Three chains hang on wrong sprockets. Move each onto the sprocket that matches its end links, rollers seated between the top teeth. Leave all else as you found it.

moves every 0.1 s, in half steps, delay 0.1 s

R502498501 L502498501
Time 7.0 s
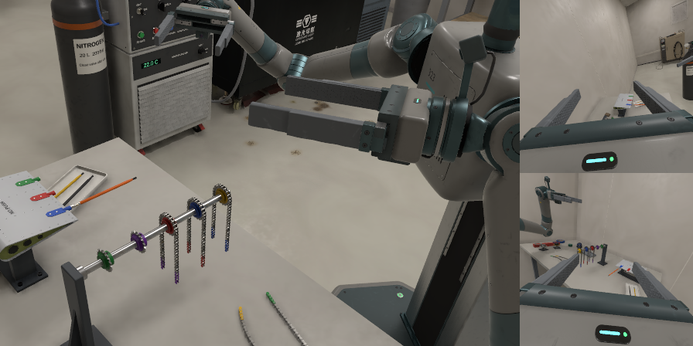C536 R471618526485507401401498515128e544667608 L511572385406507533533519592128e595640326

L501500502
L498504506499502498500
L491514512495504495500
L483526518492508490500e501486496
L475540524492512485500e503484495
L470552527491514481500e503476495
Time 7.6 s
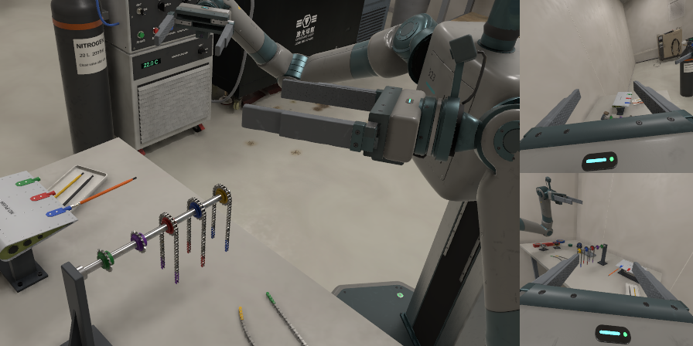C536 R471618526485507401401498515128e544667608 L509574387407511535536520591128e594639326

L467566530488516476500e500476494
L465576530487518472500e503474490
L466586528487518470500e502468492
L469594523490518468500e506470491
L473598517490518468500e506472491
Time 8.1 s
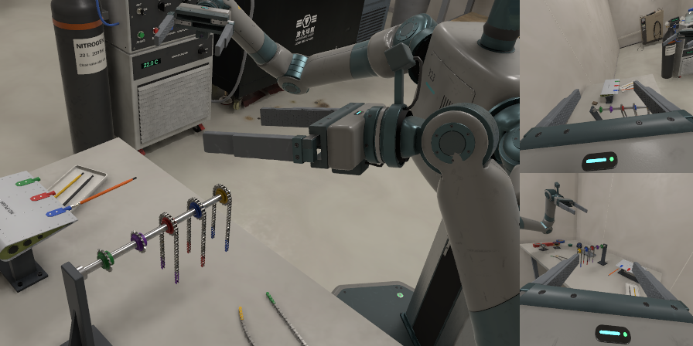C536 R471618526485507401401498515128e544667608 L501589393416531544551520584128e595633324

L477600508492516469500e511472490
L483598502494514469500e513472491
L488594497495512472500e510476492
L494588492497510474500e512480493
L497580489498508477500e510482494
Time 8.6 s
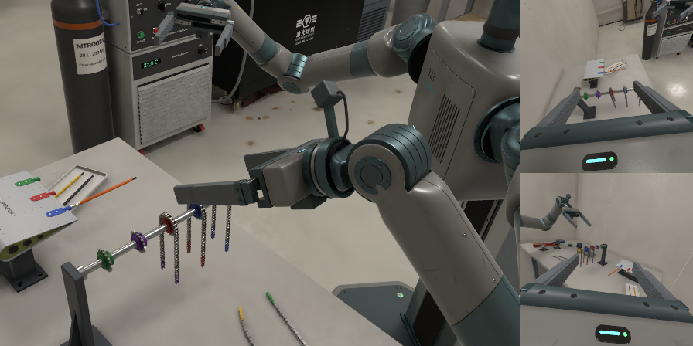C536 R471618526485507401401498515128e544667608 L496610395431551551564511576128e598627322

L499566487499506481500e505484497
L501554488500504485500e502490499
L501538490499502489500e505492497
L502522492500500494500
hold
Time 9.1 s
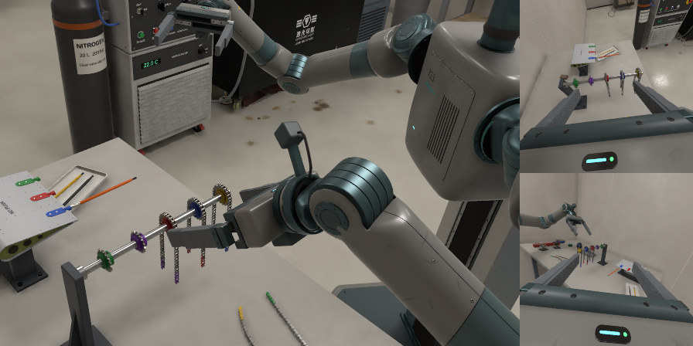C536 R471618526485507401401498515128e544667608 L495627392443562554569501572128e601624321

hold
hold
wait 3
L503496503
hold
hold
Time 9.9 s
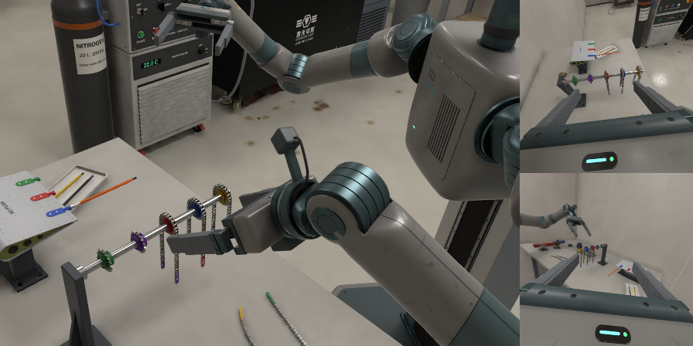C536 R471618526485507401401498515128e544667608 L495628392444563554569500573128e601623321

hold
L499524504500500500460
L496552507500500500460
L491582512500500500460
L486598515500500500460
L482608520500500500460
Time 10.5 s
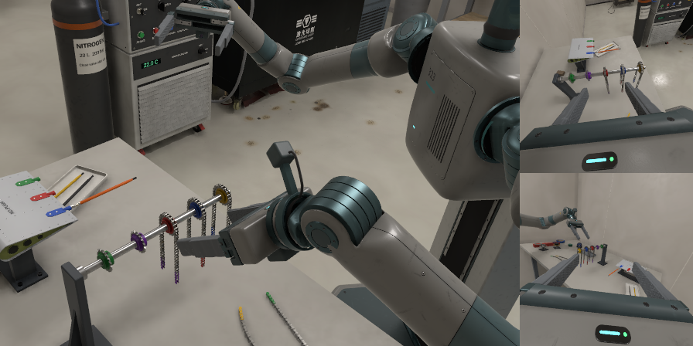C536 R471618526485507401401498515128e544667608 L494634393444563554569500573088e602626321

L479608523500500500478
L471602532
L463594538
L458568542
L460544541
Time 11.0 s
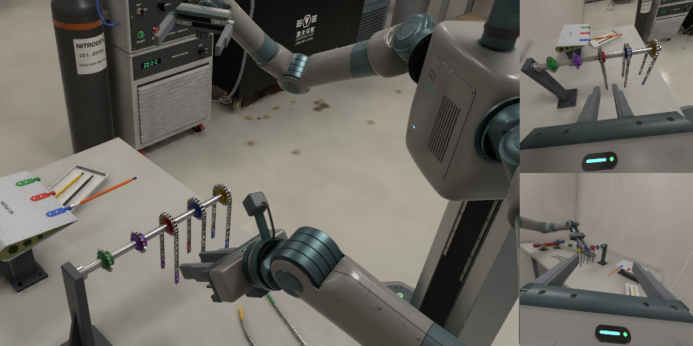C536 R471618526485507401401498515128e544667608 L488659399444563554569500572030e599636324

L468518533
L479506523
hold
hold
hold
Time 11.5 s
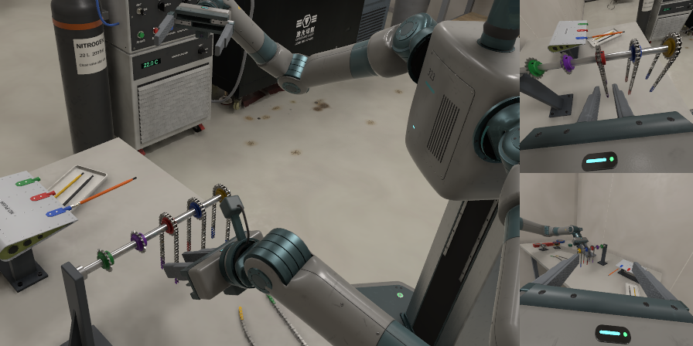C536 R471618526485507401401498515128e544667608 L481666405444563554569500572030e591642328

L502498501500500500470
hold
hold
hold
hold
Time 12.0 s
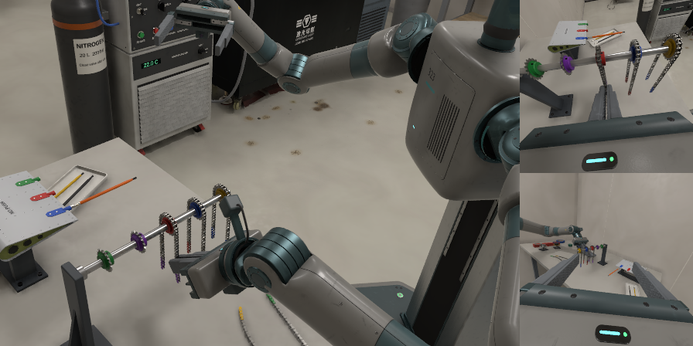C536 R471618526485507401401498515128e544667608 L480666406444563554569500572004e591642328

hold
hold
hold
hold
hold
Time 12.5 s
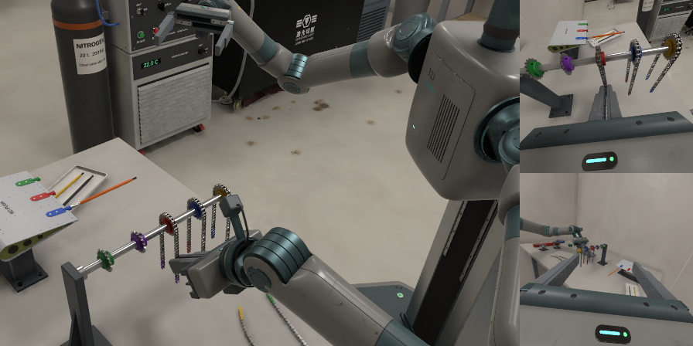C536 R471618526485507401401498515128e544667608 L480666406444563554569500572004e591642328

hold
L513490489
L525478476
L539454463
L544432458e540454474
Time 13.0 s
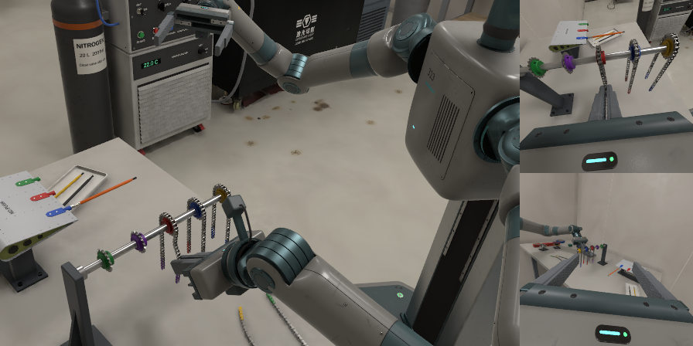C536 R470618526485507401401498515128e544667608 L482664404444563554569500573004e593640327

L541406461e529444477
L533390471
L513382491
L494382509
L471392530
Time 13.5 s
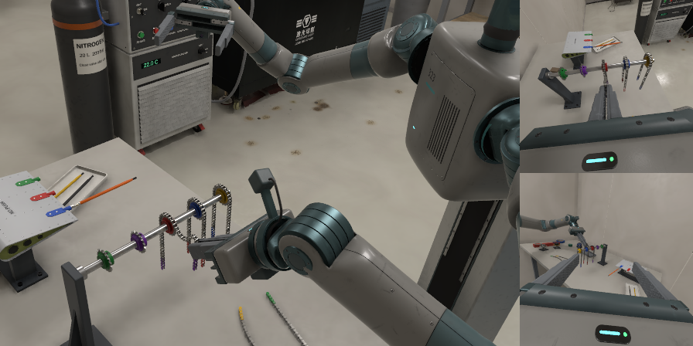C536 R471618526485507401401498515128e544667608 L490644396444563553569500573004e599629322

L457404544
L450428555
L448448554
L455466546
L463478538
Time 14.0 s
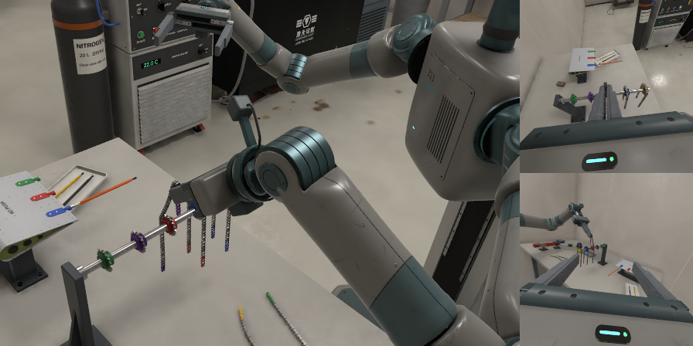C536 R470618526485507401401498515128e544667608 L482626404444563554569499572004e580624329

L472488528
L479496523
L482498514
L482498506
L482498497
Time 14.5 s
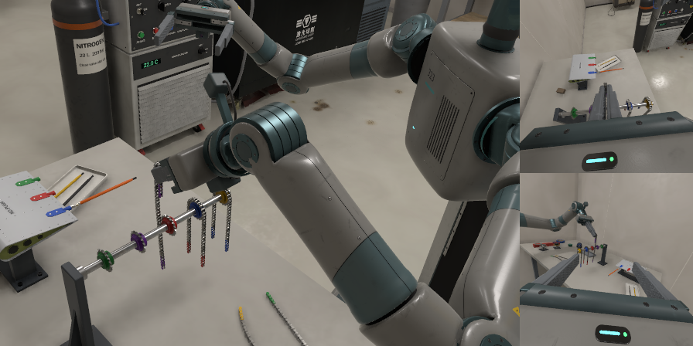C536 R471618526485507401401498515128e544667608 L474623412444563554569500572004e571624334

L482498491
L481498485
L480498480
L478496475
L476496473
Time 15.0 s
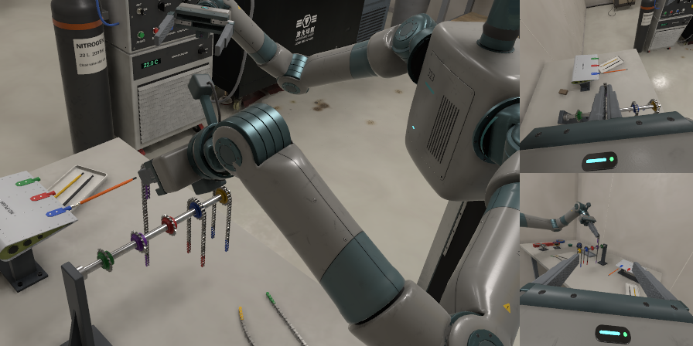C536 R471618526485507401401498515128e544667608 L469623410444563554569500572004e568624335

L478498473
L482498474
L487498478
L493498480
L496498482
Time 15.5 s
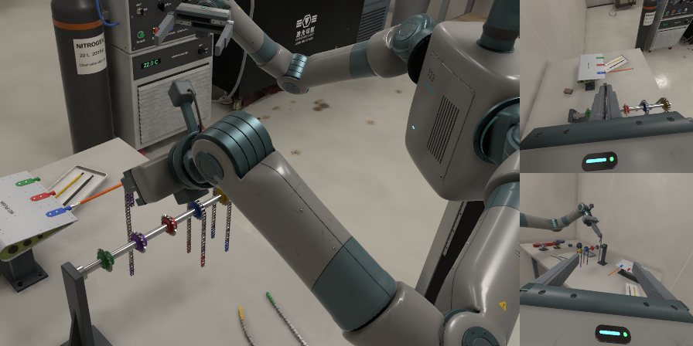C536 R471618526485507401401498515128e544667608 L463623404444563554569500572004e567624336

L500498485
hold
hold
hold
hold
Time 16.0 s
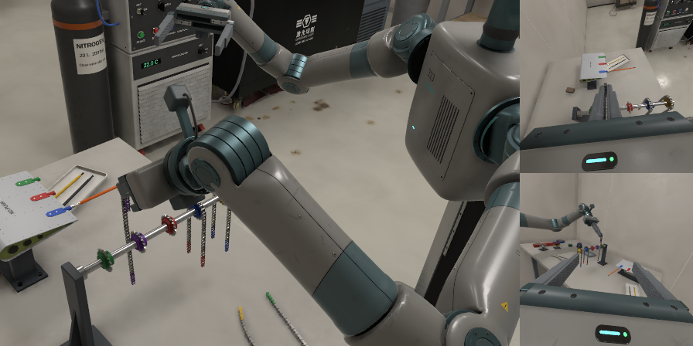C536 R471618526485507401401498515128e544667608 L463623402444563554569500572004e568623336

hold
hold
hold
hold
hold
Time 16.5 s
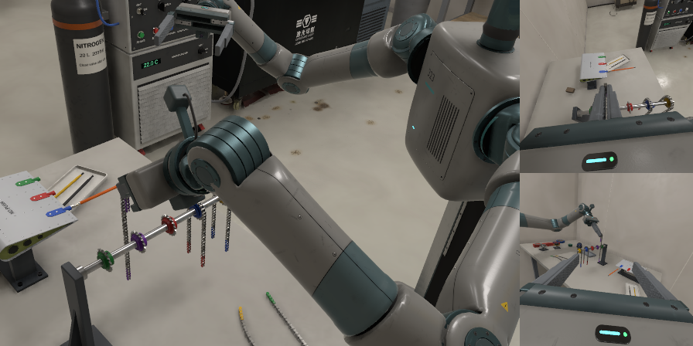C536 R471618526485507401401498515128e544667608 L463623402444563554569500572004e568623336

hold
hold
hold
hold
hold
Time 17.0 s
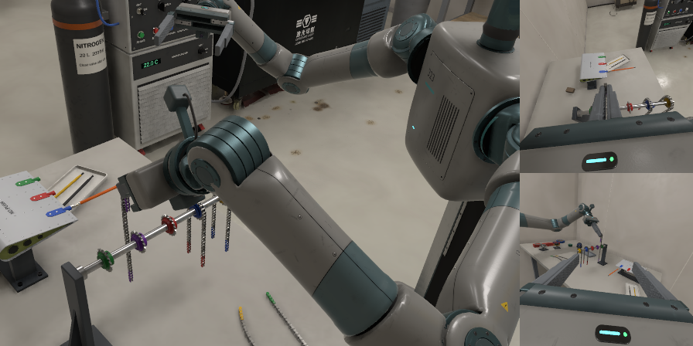C536 R471618526485507401401498515128e544667608 L463623402444563554569500572004e568623336

hold
hold
L507498498
L510498492
L516498488
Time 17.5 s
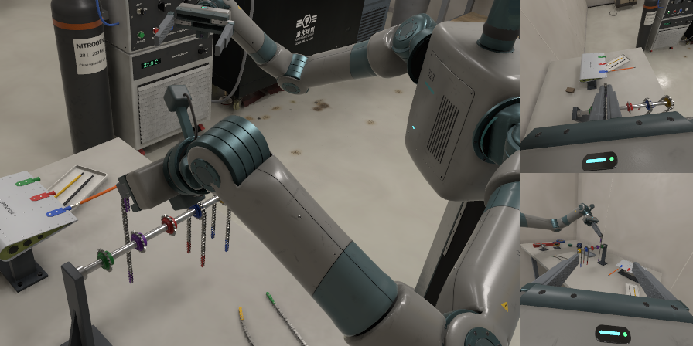C536 R471618526485507401401498515128e544667608 L463623402444563554569500572004e568623336

L519500482
L527502478
L533506471
L541514463
L546524459
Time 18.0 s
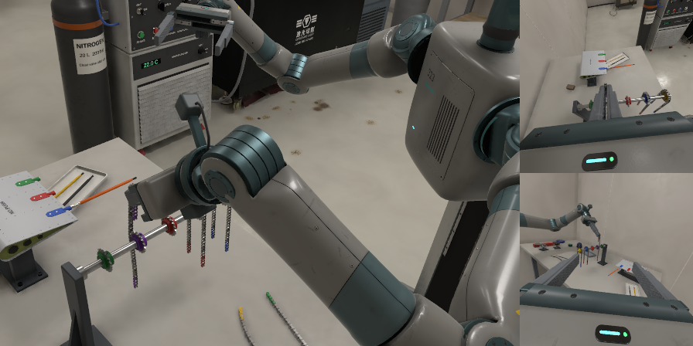C536 R471618526485507401401498515128e544667608 L466623398444563554569500573004e573624333

L552544452
L552562452
L547584457
L535598468
L516612488e544536491
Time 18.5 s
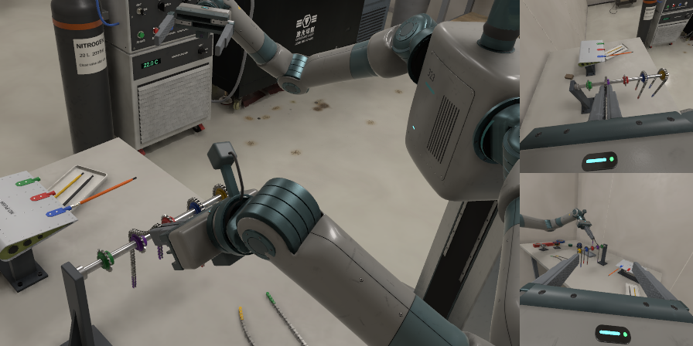C536 R471618526485507401401498515128e544667608 L478635387444563554569500573004e589628326

L496616507e516536502
L476608527e490544514
L465592536
L462568540
L465544536
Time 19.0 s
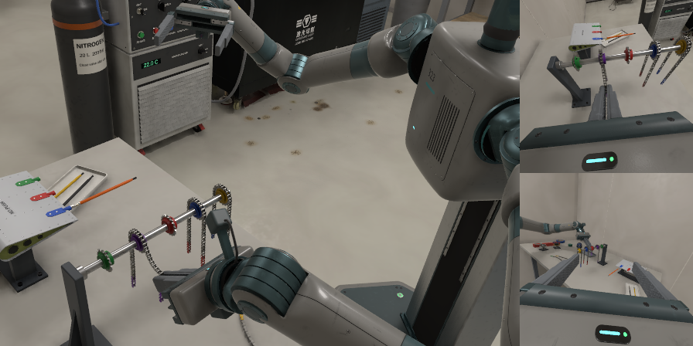C536 R471618526485507401401498515128e544667608 L476659389444563554569500572004e592637326

L474526526
L483514518
hold
hold
hold
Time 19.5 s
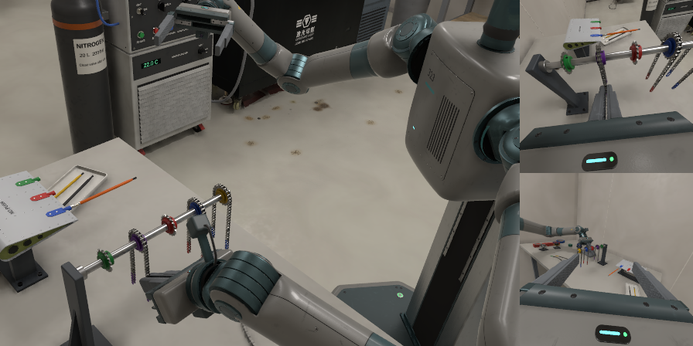C536 R471618526485507401401498515128e544667608 L470666395444563554569500572004e586642330

hold
hold
hold
hold
hold
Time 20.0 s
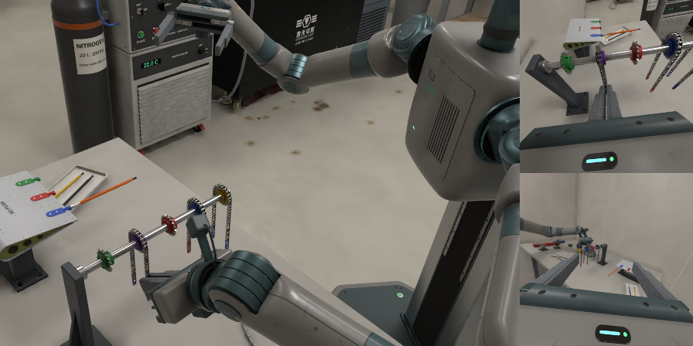C536 R471618526485507401401498515128e544667608 L470666395444563554569500572004e586642330

hold
hold
hold
hold
hold
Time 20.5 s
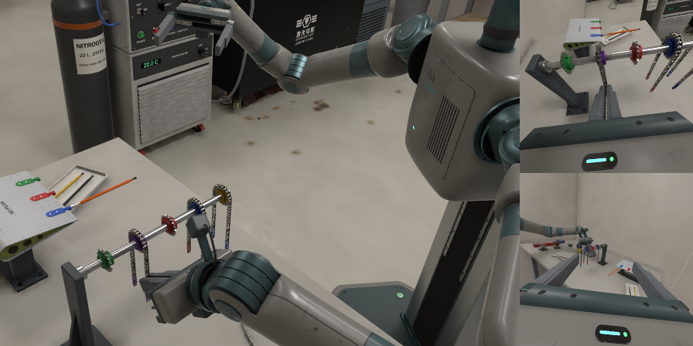C536 R471618526485507401401498515128e544667608 L470666395444563554569500572004e586642330

hold
hold
hold
hold
hold
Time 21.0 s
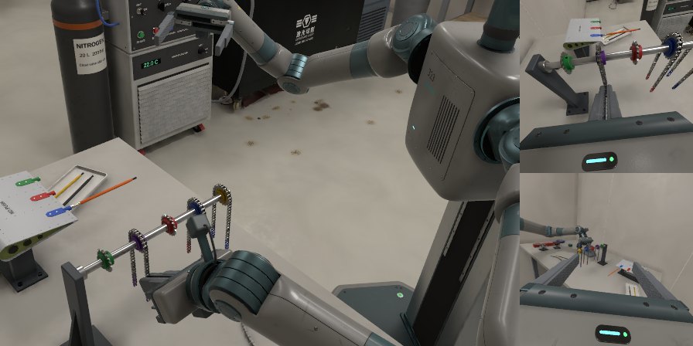C536 R471618526485507401401498515128e544667608 L470666395444563554569500572004e586642330

hold
L502498501500500500526
hold
hold
hold
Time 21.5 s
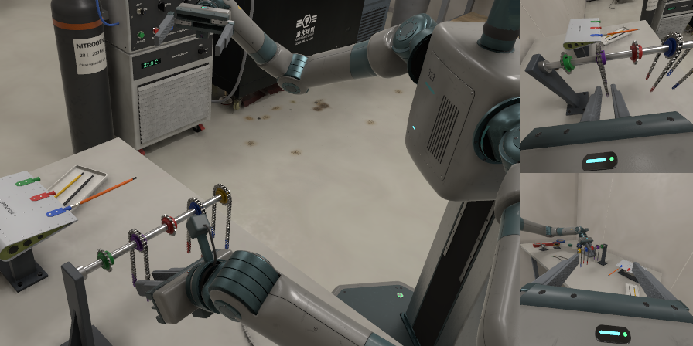C536 R471618526485507401401498515128e544667608 L470666395444563554569500572030e586642330

L504498499
L515496492
L530494481
L546492483
L557492497
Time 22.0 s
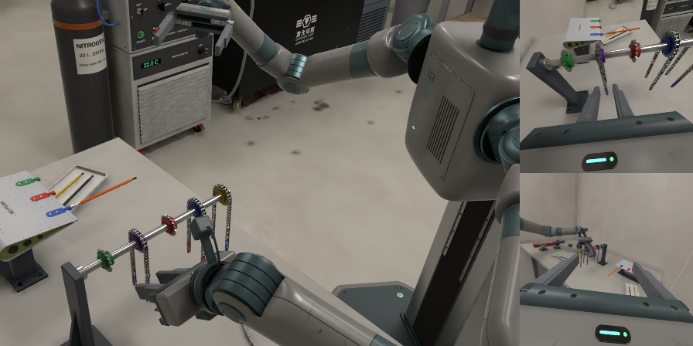C536 R471618526485507401401498515128e544667608 L472666393444563554569500573030e589641329

L564494525
L569496550
L573496569
L571498573
L557500571
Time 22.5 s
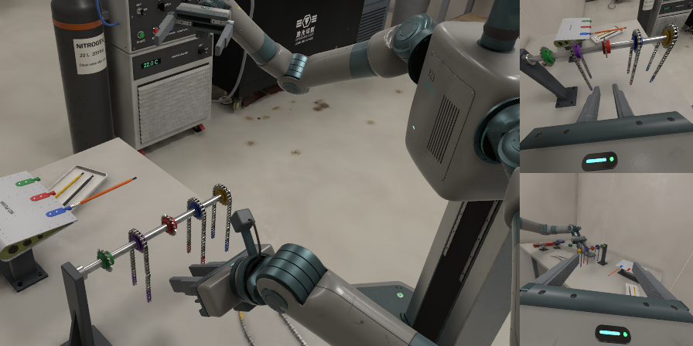C536 R471618526485507401401498515128e544667608 L486665399443563553569500573030e598639325

L541502565
L514502557
L493504550
L484502537
L485500525
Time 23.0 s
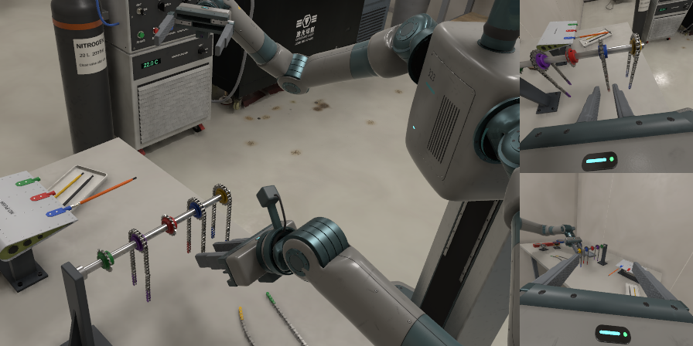C536 R471618526485507401401498515128e544667608 L493666413444563553569500573030e596641326

L493498512
hold
hold
L502498501500500500470
hold
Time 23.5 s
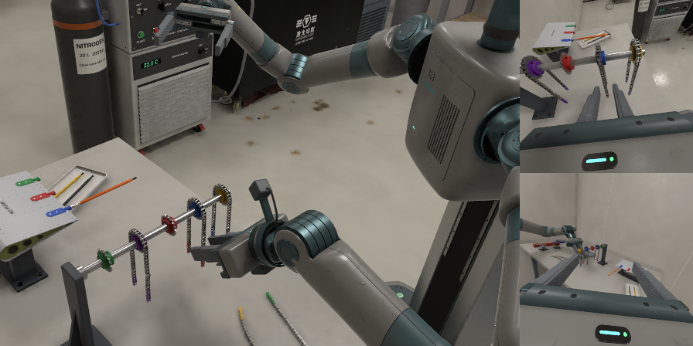C536 R471618526485507401401498515128e544667608 L491666416444563554569500572030e593643328

hold
hold
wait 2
L513488489
L525476478
L538454465
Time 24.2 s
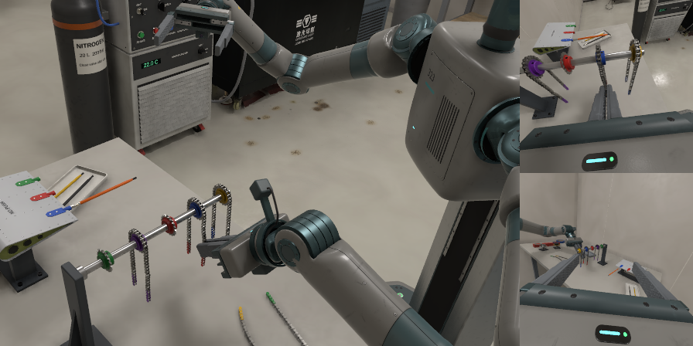C536 R471618526485507401401498515128e544667608 L491666416444563554569500572004e593643328

L544432458e545444471
L541408461
L533390471
L513382491
L494382509
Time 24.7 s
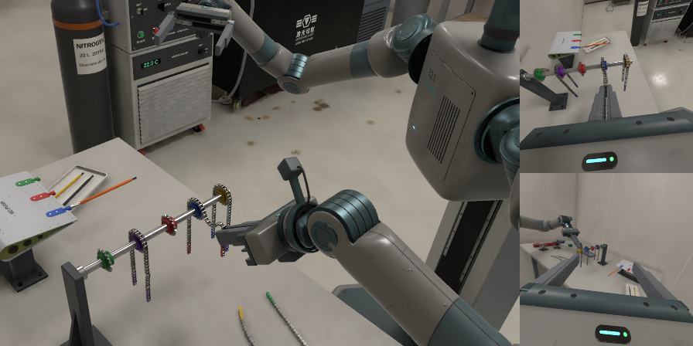C536 R471618526485507401401498515128e544667608 L500647408444563553569500573004e602631322

L471392530
L457406544
L449428552
L449448552
L455466546
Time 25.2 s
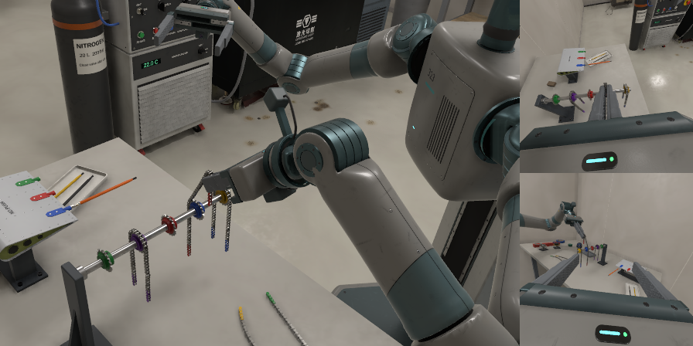C536 R470618526485507401401498515128e544667608 L492626415444563554569499572004e584626327

L463480538
L471490530
L479494523
L482496514
L484498504
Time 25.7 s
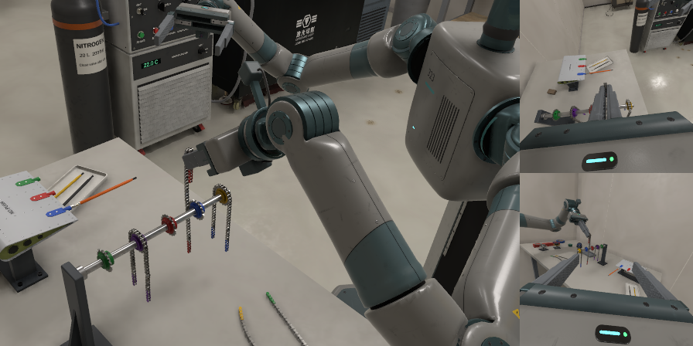C536 R471618526485507401401498515128e544667608 L484623423444563554569500572004e571625334

L485498496
L484500491
L481498485
L479498480
L476498475
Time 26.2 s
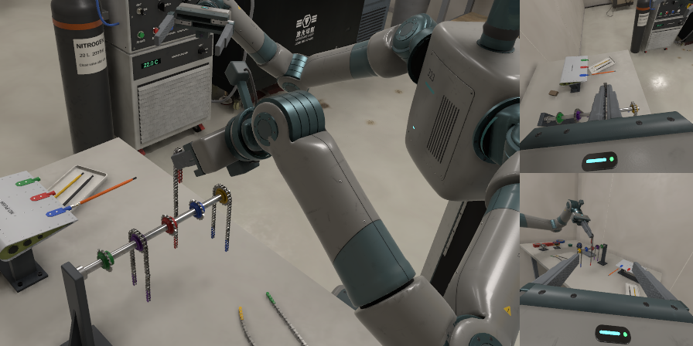C536 R471618526485507401401498515128e544667608 L479623421444563554569500572004e569625335

L474498472
L478498473
L482498474
L487498478
L493498480
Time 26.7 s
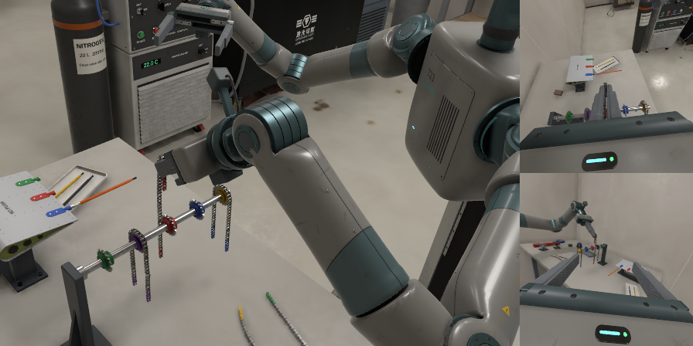C536 R471618526485507401401498515128e544667608 L474623416444563554569500572004e569625335

L496498482
L500498485
hold
L503498497
hold
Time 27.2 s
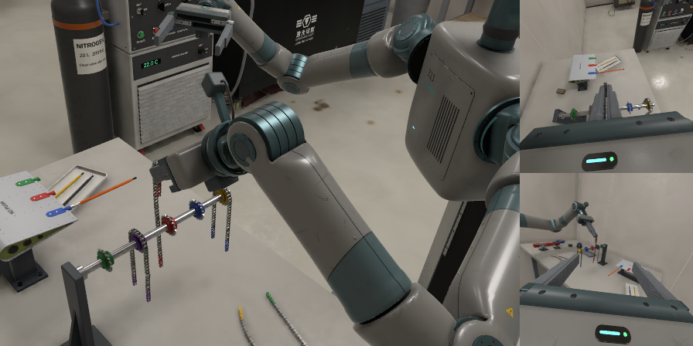C536 R471618526485507401401498515128e544667608 L473623413444563554569500573004e570625335

hold
hold
hold
hold
hold
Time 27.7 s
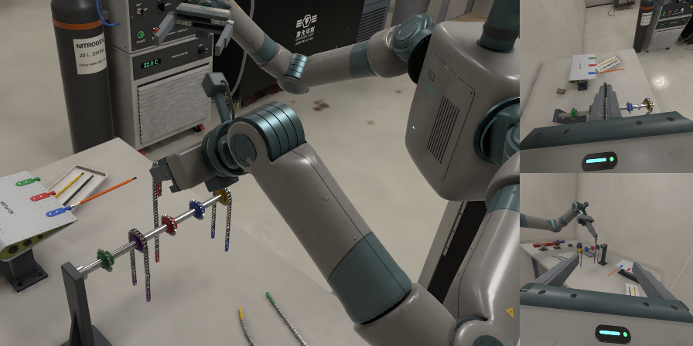C536 R471618526485507401401498515128e544667608 L473623413444563554569500573004e570625335

hold
hold
hold
hold
hold
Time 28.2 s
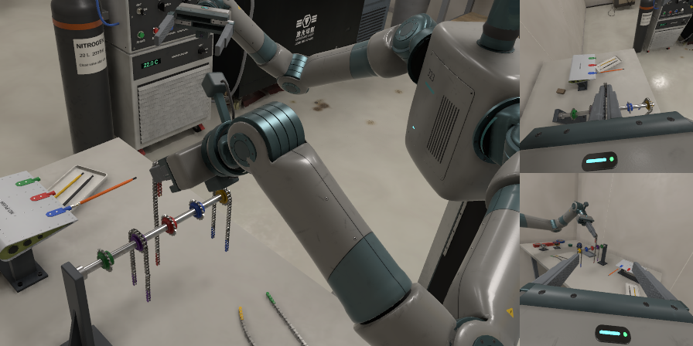C536 R471618526485507401401498515128e544667608 L473623413444563554569500573004e570625335

hold
hold
hold
hold
hold
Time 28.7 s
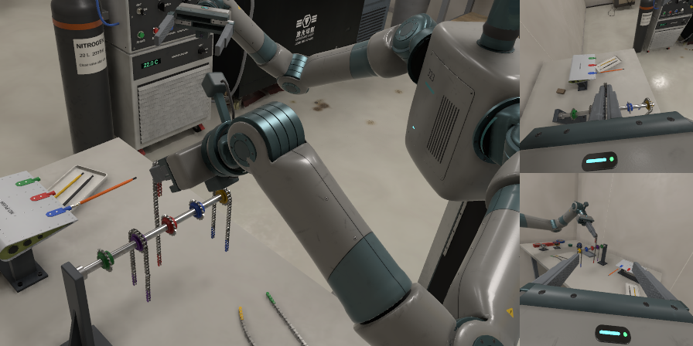C536 R471618526485507401401498515128e544667608 L473623413444563554569500572004e570625335

L507498498
L510498492
L516498488
L519498482
L527500476
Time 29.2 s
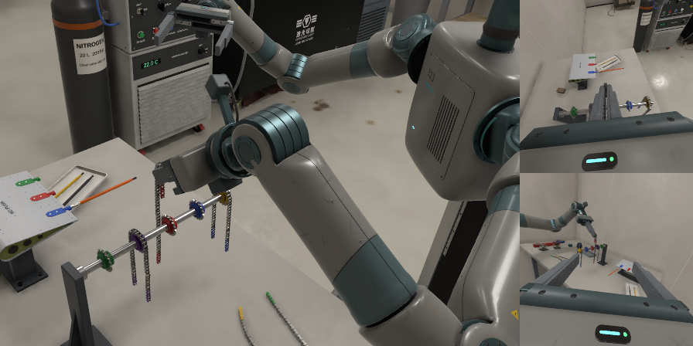C536 R471618526485507401401498515128e544667608 L475623411444563554569500573004e571625334

L533504470
L541514463
L547526457
L550544453e578510465
L552562452
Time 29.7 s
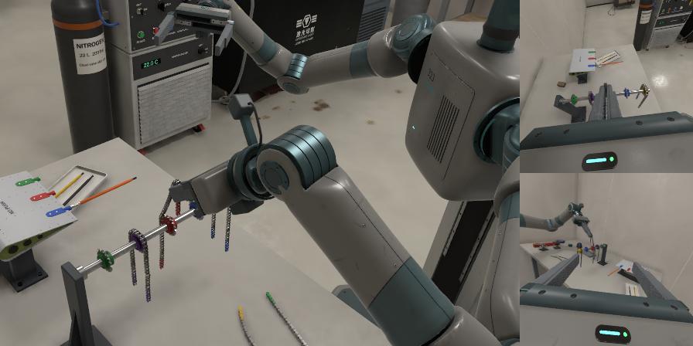C536 R471618526485507401401498515128e544667608 L483626404444563554569500573004e581626329

L547584457
L535600468
L516612488
L496614507
L477606525
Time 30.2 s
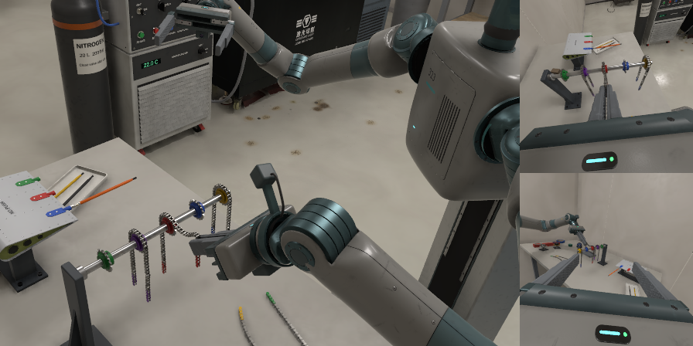C536 R471618526485507401401498515128e544667608 L490647397444563554569500572004e599631323

L465592536
L462568540
L466546534
L474524526
L485514519
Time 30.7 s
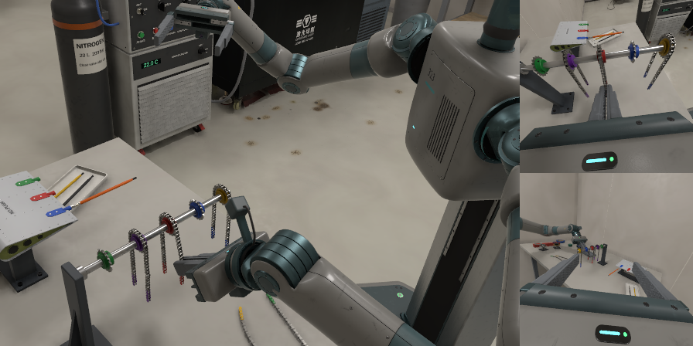C536 R471618526485507401401498515128e544667608 L482665404444563554569499572004e593641327

L491506510
hold
hold
hold
hold
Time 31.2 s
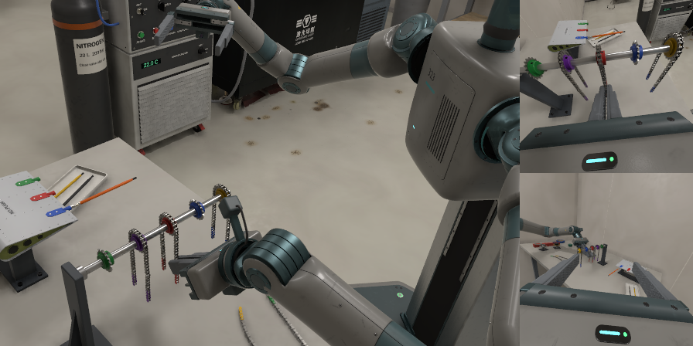C536 R471618526485507401401498515128e544667608 L480666406444563554569500572004e591643329

L502498501500500500526
hold
hold
hold
L505496497
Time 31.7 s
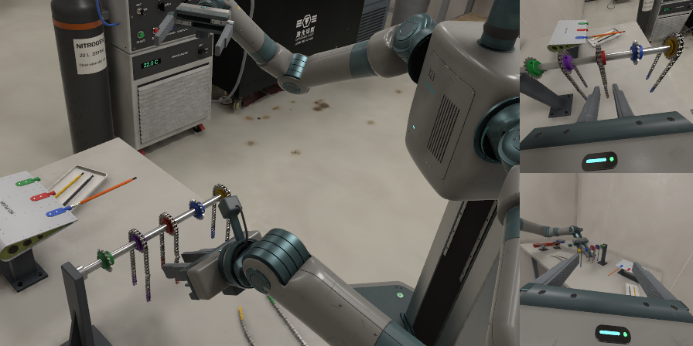C536 R471618526485507401401498515128e544667608 L480666406444563554569500572030e590643329

L518496488
L532494480
L547492486
L558492499
L565494528
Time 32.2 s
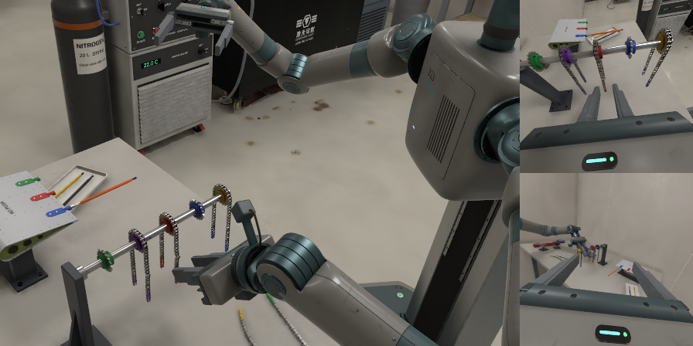C536 R471618526485507401401498515128e544667608 L485665403444563554569500573030e595641326

L571498552
L573498569
L570498573
L556500571e491508504
L539502564500500500500
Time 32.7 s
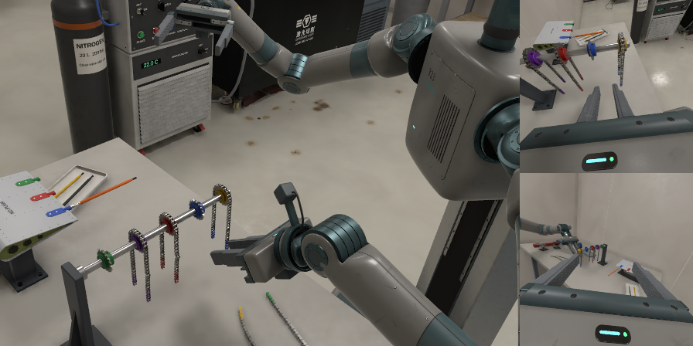C536 R471618526485507401401498515128e544667608 L500665414443563553569500573030e602640324

L512504557
L493504548
L484502535
L486498523
L491498512
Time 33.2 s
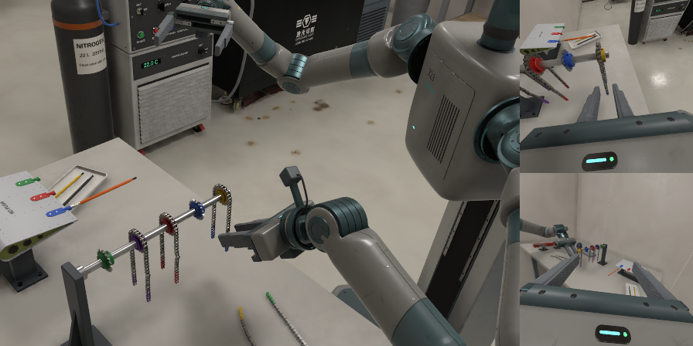C536 R470618526485507401401498515128e544667608 L502666426444563553569500573030e594644328

hold
hold
L502498499500500500470
hold
hold
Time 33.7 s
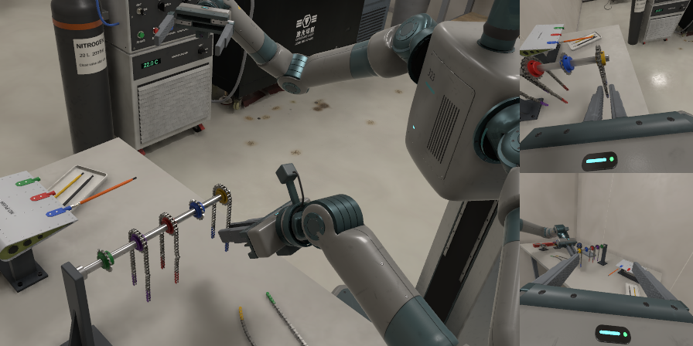C536 R471618526485507401401498515128e544667608 L501666428444563553569500573015e592646329

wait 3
L513490489
L525478478
L538454465
L546430461
L543406462
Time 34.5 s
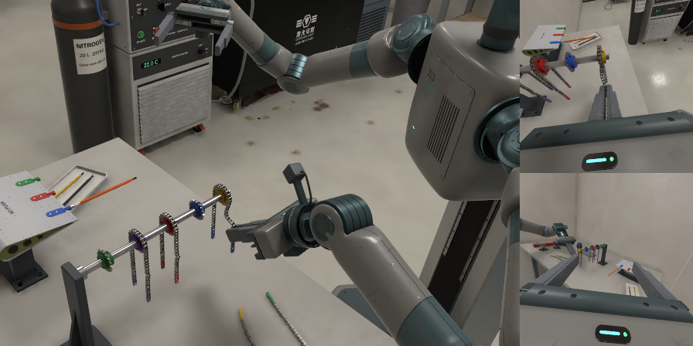C536 R471618526485507401401498515128e544667608 L504662424443563553568500573004e596642326

L534392472500502500500
L513382489
L494382509e441458511
L471392530e408468525
L457406544
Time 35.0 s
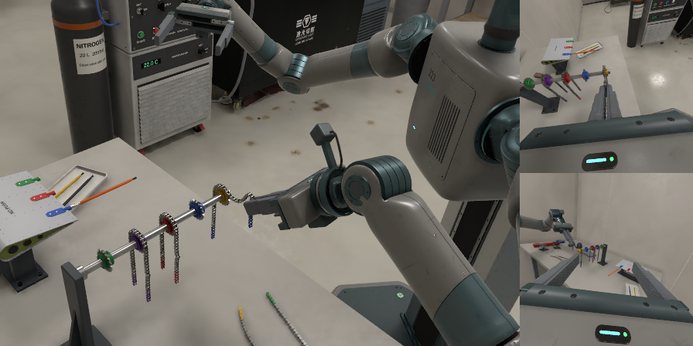C536 R471618526485507401401498515128e544667608 L510639419444563553569500573004e597630323

L449428552
L448448554
L454468548
L463480538
L472488528
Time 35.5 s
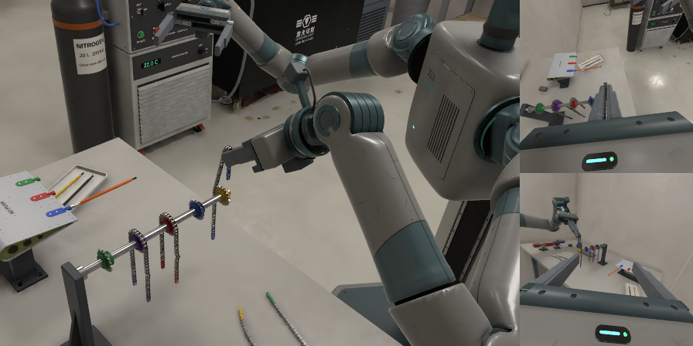C536 R470618526485507401401498515128e544667608 L499624430444564553569500572004e574625332

L480494521
L482498514
L484500506
L483498495
L482498489
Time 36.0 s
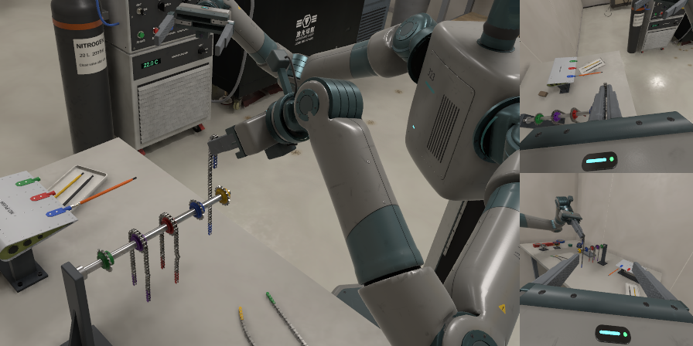C536 R471618526485507401401498515128e544667608 L493623434444563553569500572004e567625336

L481498485
L480498480
L478498475
L476498473
L476498473
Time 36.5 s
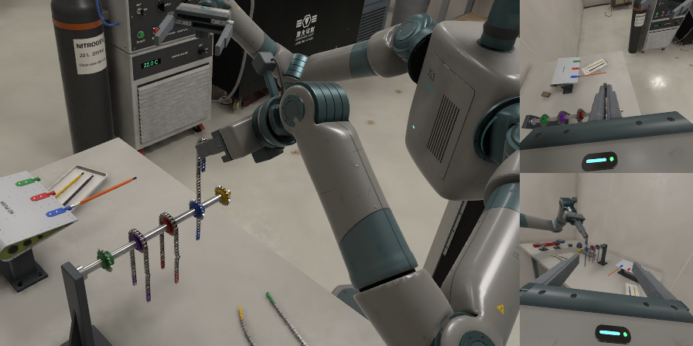C536 R471618526485507401401498515128e544667608 L488623431444563554569500572004e567626336

L480496474
L488496476
L493496480
L498498483
L499498487
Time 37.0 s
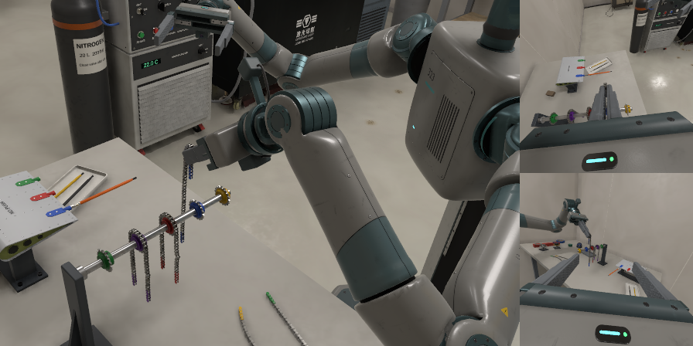C536 R471618526485507401401498515128e544667608 L484623425444563554569500572004e569626336

L502498492
hold
L502498499
hold
hold
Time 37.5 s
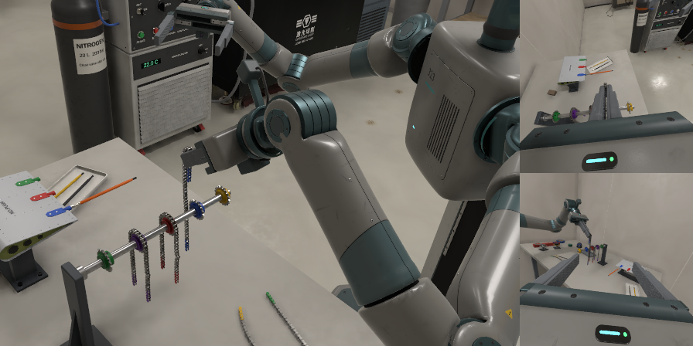C536 R471618526485507401401498515128e544667608 L483623424444563553569500572004e570626335

hold
hold
hold
hold
hold
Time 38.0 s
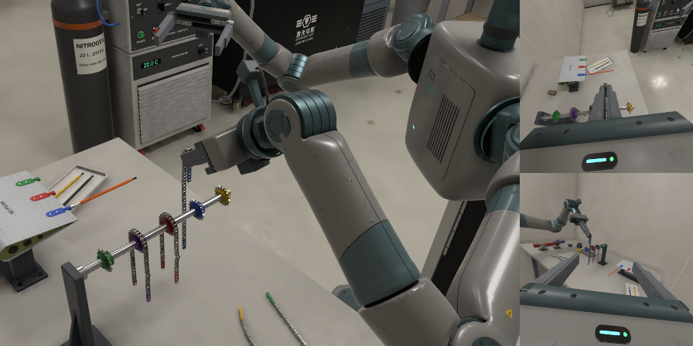C536 R471618526485507401401498515128e544667608 L483623423444563553569500572004e570626335

hold
hold
hold
hold
hold
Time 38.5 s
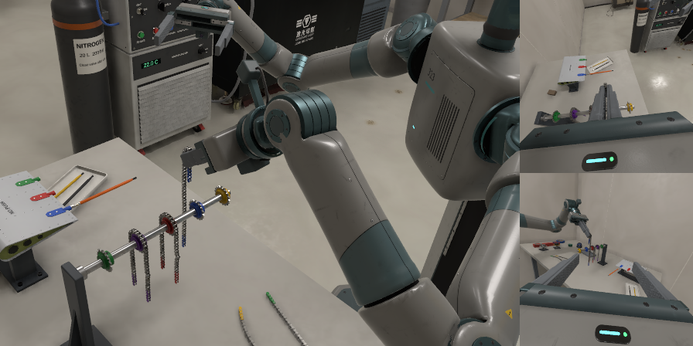C536 R471618526485507401401498515128e544667608 L483623423444563553569500572004e570626335

hold
hold
hold
hold
hold
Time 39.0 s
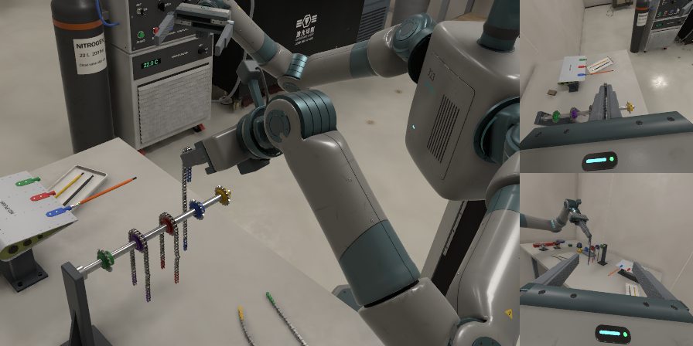C536 R471618526485507401401498515128e544667608 L483623423444563553569500572004e570626335

hold
L505498495
L510498492
L516498488
L521500483
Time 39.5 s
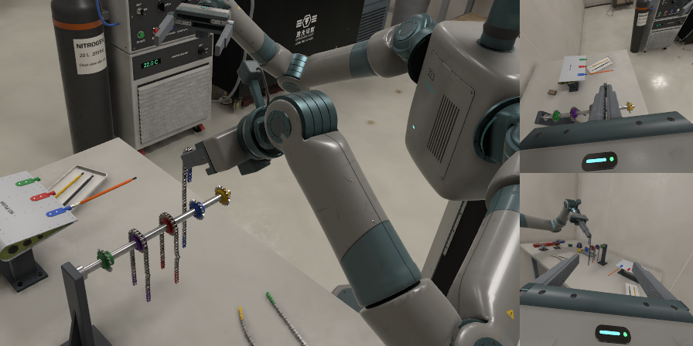C536 R471618526485507401401498515128e544667608 L484623423444563553569500573004e570626334

L527502476
L533506470
L539514463
L545526456
L550544451
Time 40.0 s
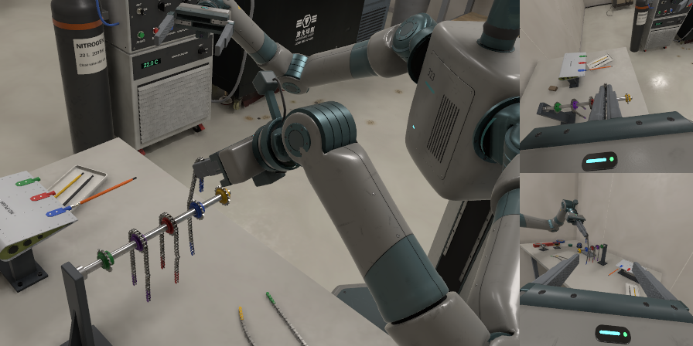C536 R471618526485507401401498515128e544667608 L490624417443563553569500573004e578626330

L552562452
L547582457e596514468
L537600469
L516612488
L496616507
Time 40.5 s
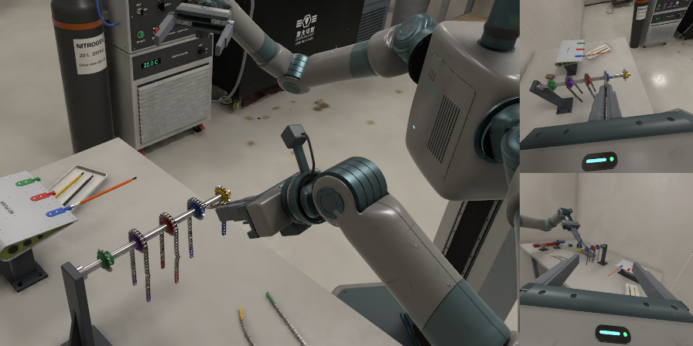C536 R471618526485507401401498515128e544667608 L500639408443563553569500573004e599630322

L475606524
L465592536
L462568540
L467546537
L474526526
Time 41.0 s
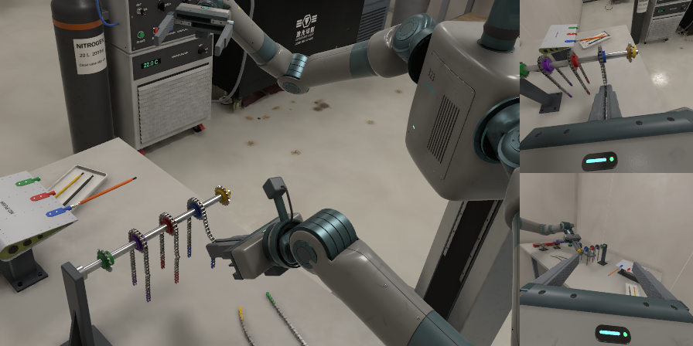C536 R470618526485507401401498515128e544667608 L495662412444563554569500572004e598641325

L483514516
L492506508
hold
hold
hold
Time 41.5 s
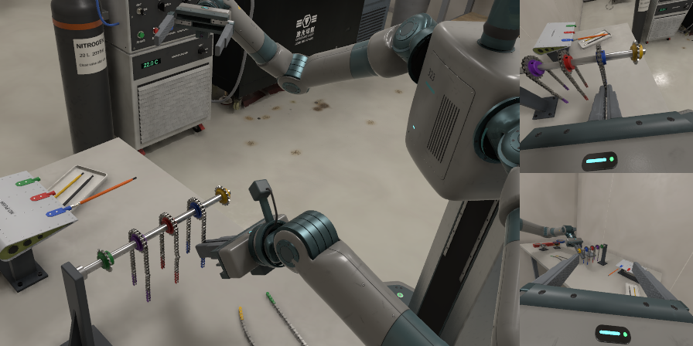C536 R471618526485507401401498515128e544667608 L491666416444563553569500572004e593645328

hold
hold
hold
L502498501
hold
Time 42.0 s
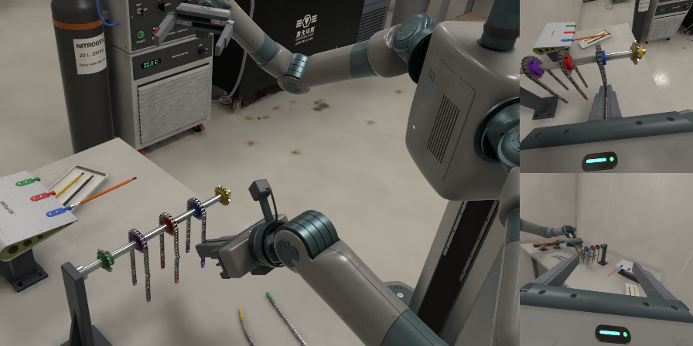C536 R471618526485507401401498515128e544667608 L491666416444563553569500572004e593645328

hold
hold
hold
hold
hold
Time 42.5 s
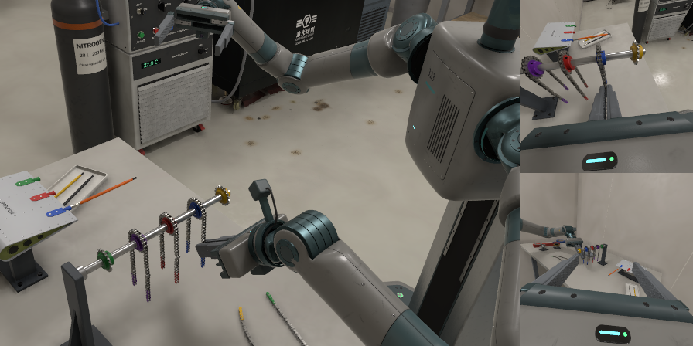C536 R471618526485507401401498515128e544667608 L491666416444563553569500572004e593645328

hold
hold
hold
hold
hold
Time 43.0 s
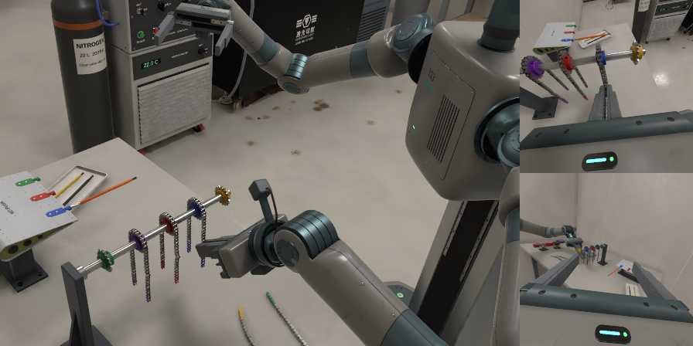C536 R471618526485507401401498515128e544667608 L491666416444563553569500572004e593645328

hold
L502498501500500500526
hold
hold
hold
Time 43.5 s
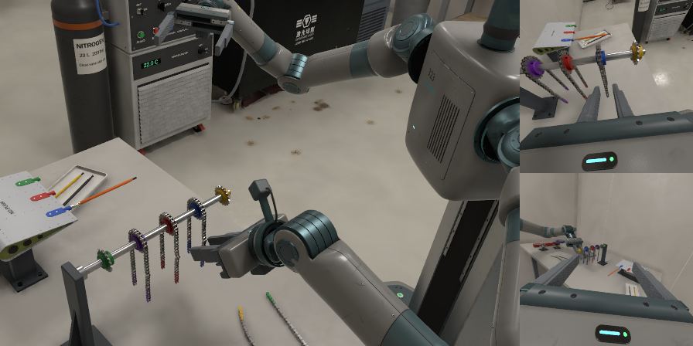C536 R471618526485507401401498515128e544667608 L491666416444563553569500572030e593645328

hold
L513496491
L529492477500500500510
L550474462
L568452454500500500530
L579430459
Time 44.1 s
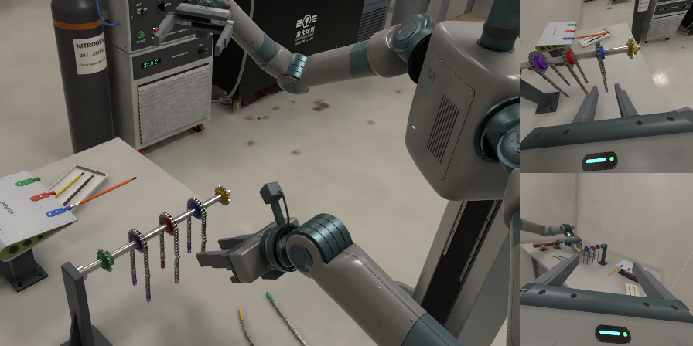C536 R471618526485507401401498515128e544667608 L495665413444563553569500573040e598642326

L580418472500500500520
L570418486
L557426497
L539448500
L520472501
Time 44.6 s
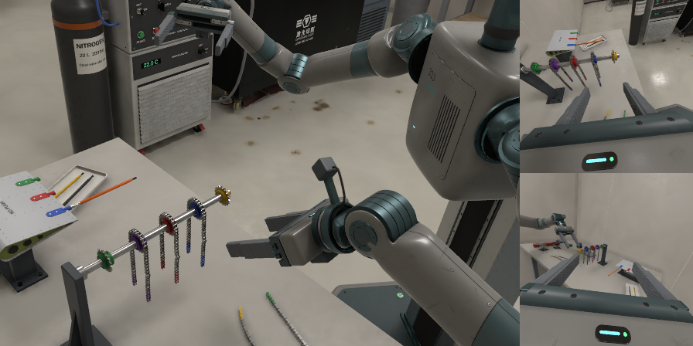C536 R471618526485507401401498515128e544667608 L512647407443563553568500573080e612628319

hold
hold
hold
hold
hold
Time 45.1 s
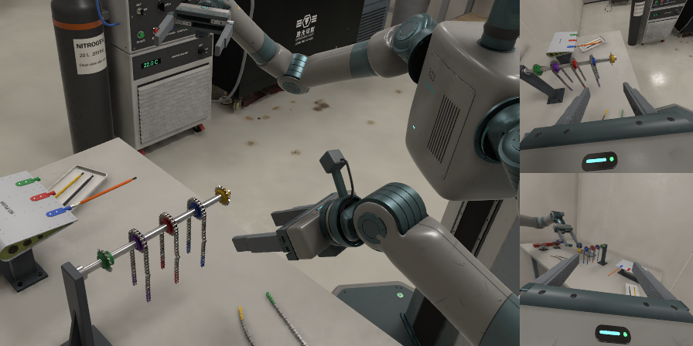C536 R471618526485507401401498515128e544667608 L513645407444563553569500573080e614626319

hold
L502498501
hold
hold
hold
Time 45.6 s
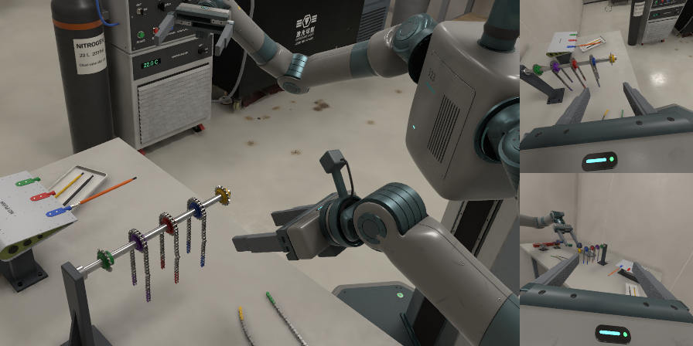C536 R471618526485507401401498515128e544667608 L513645407444563553569500573080e614626319

done
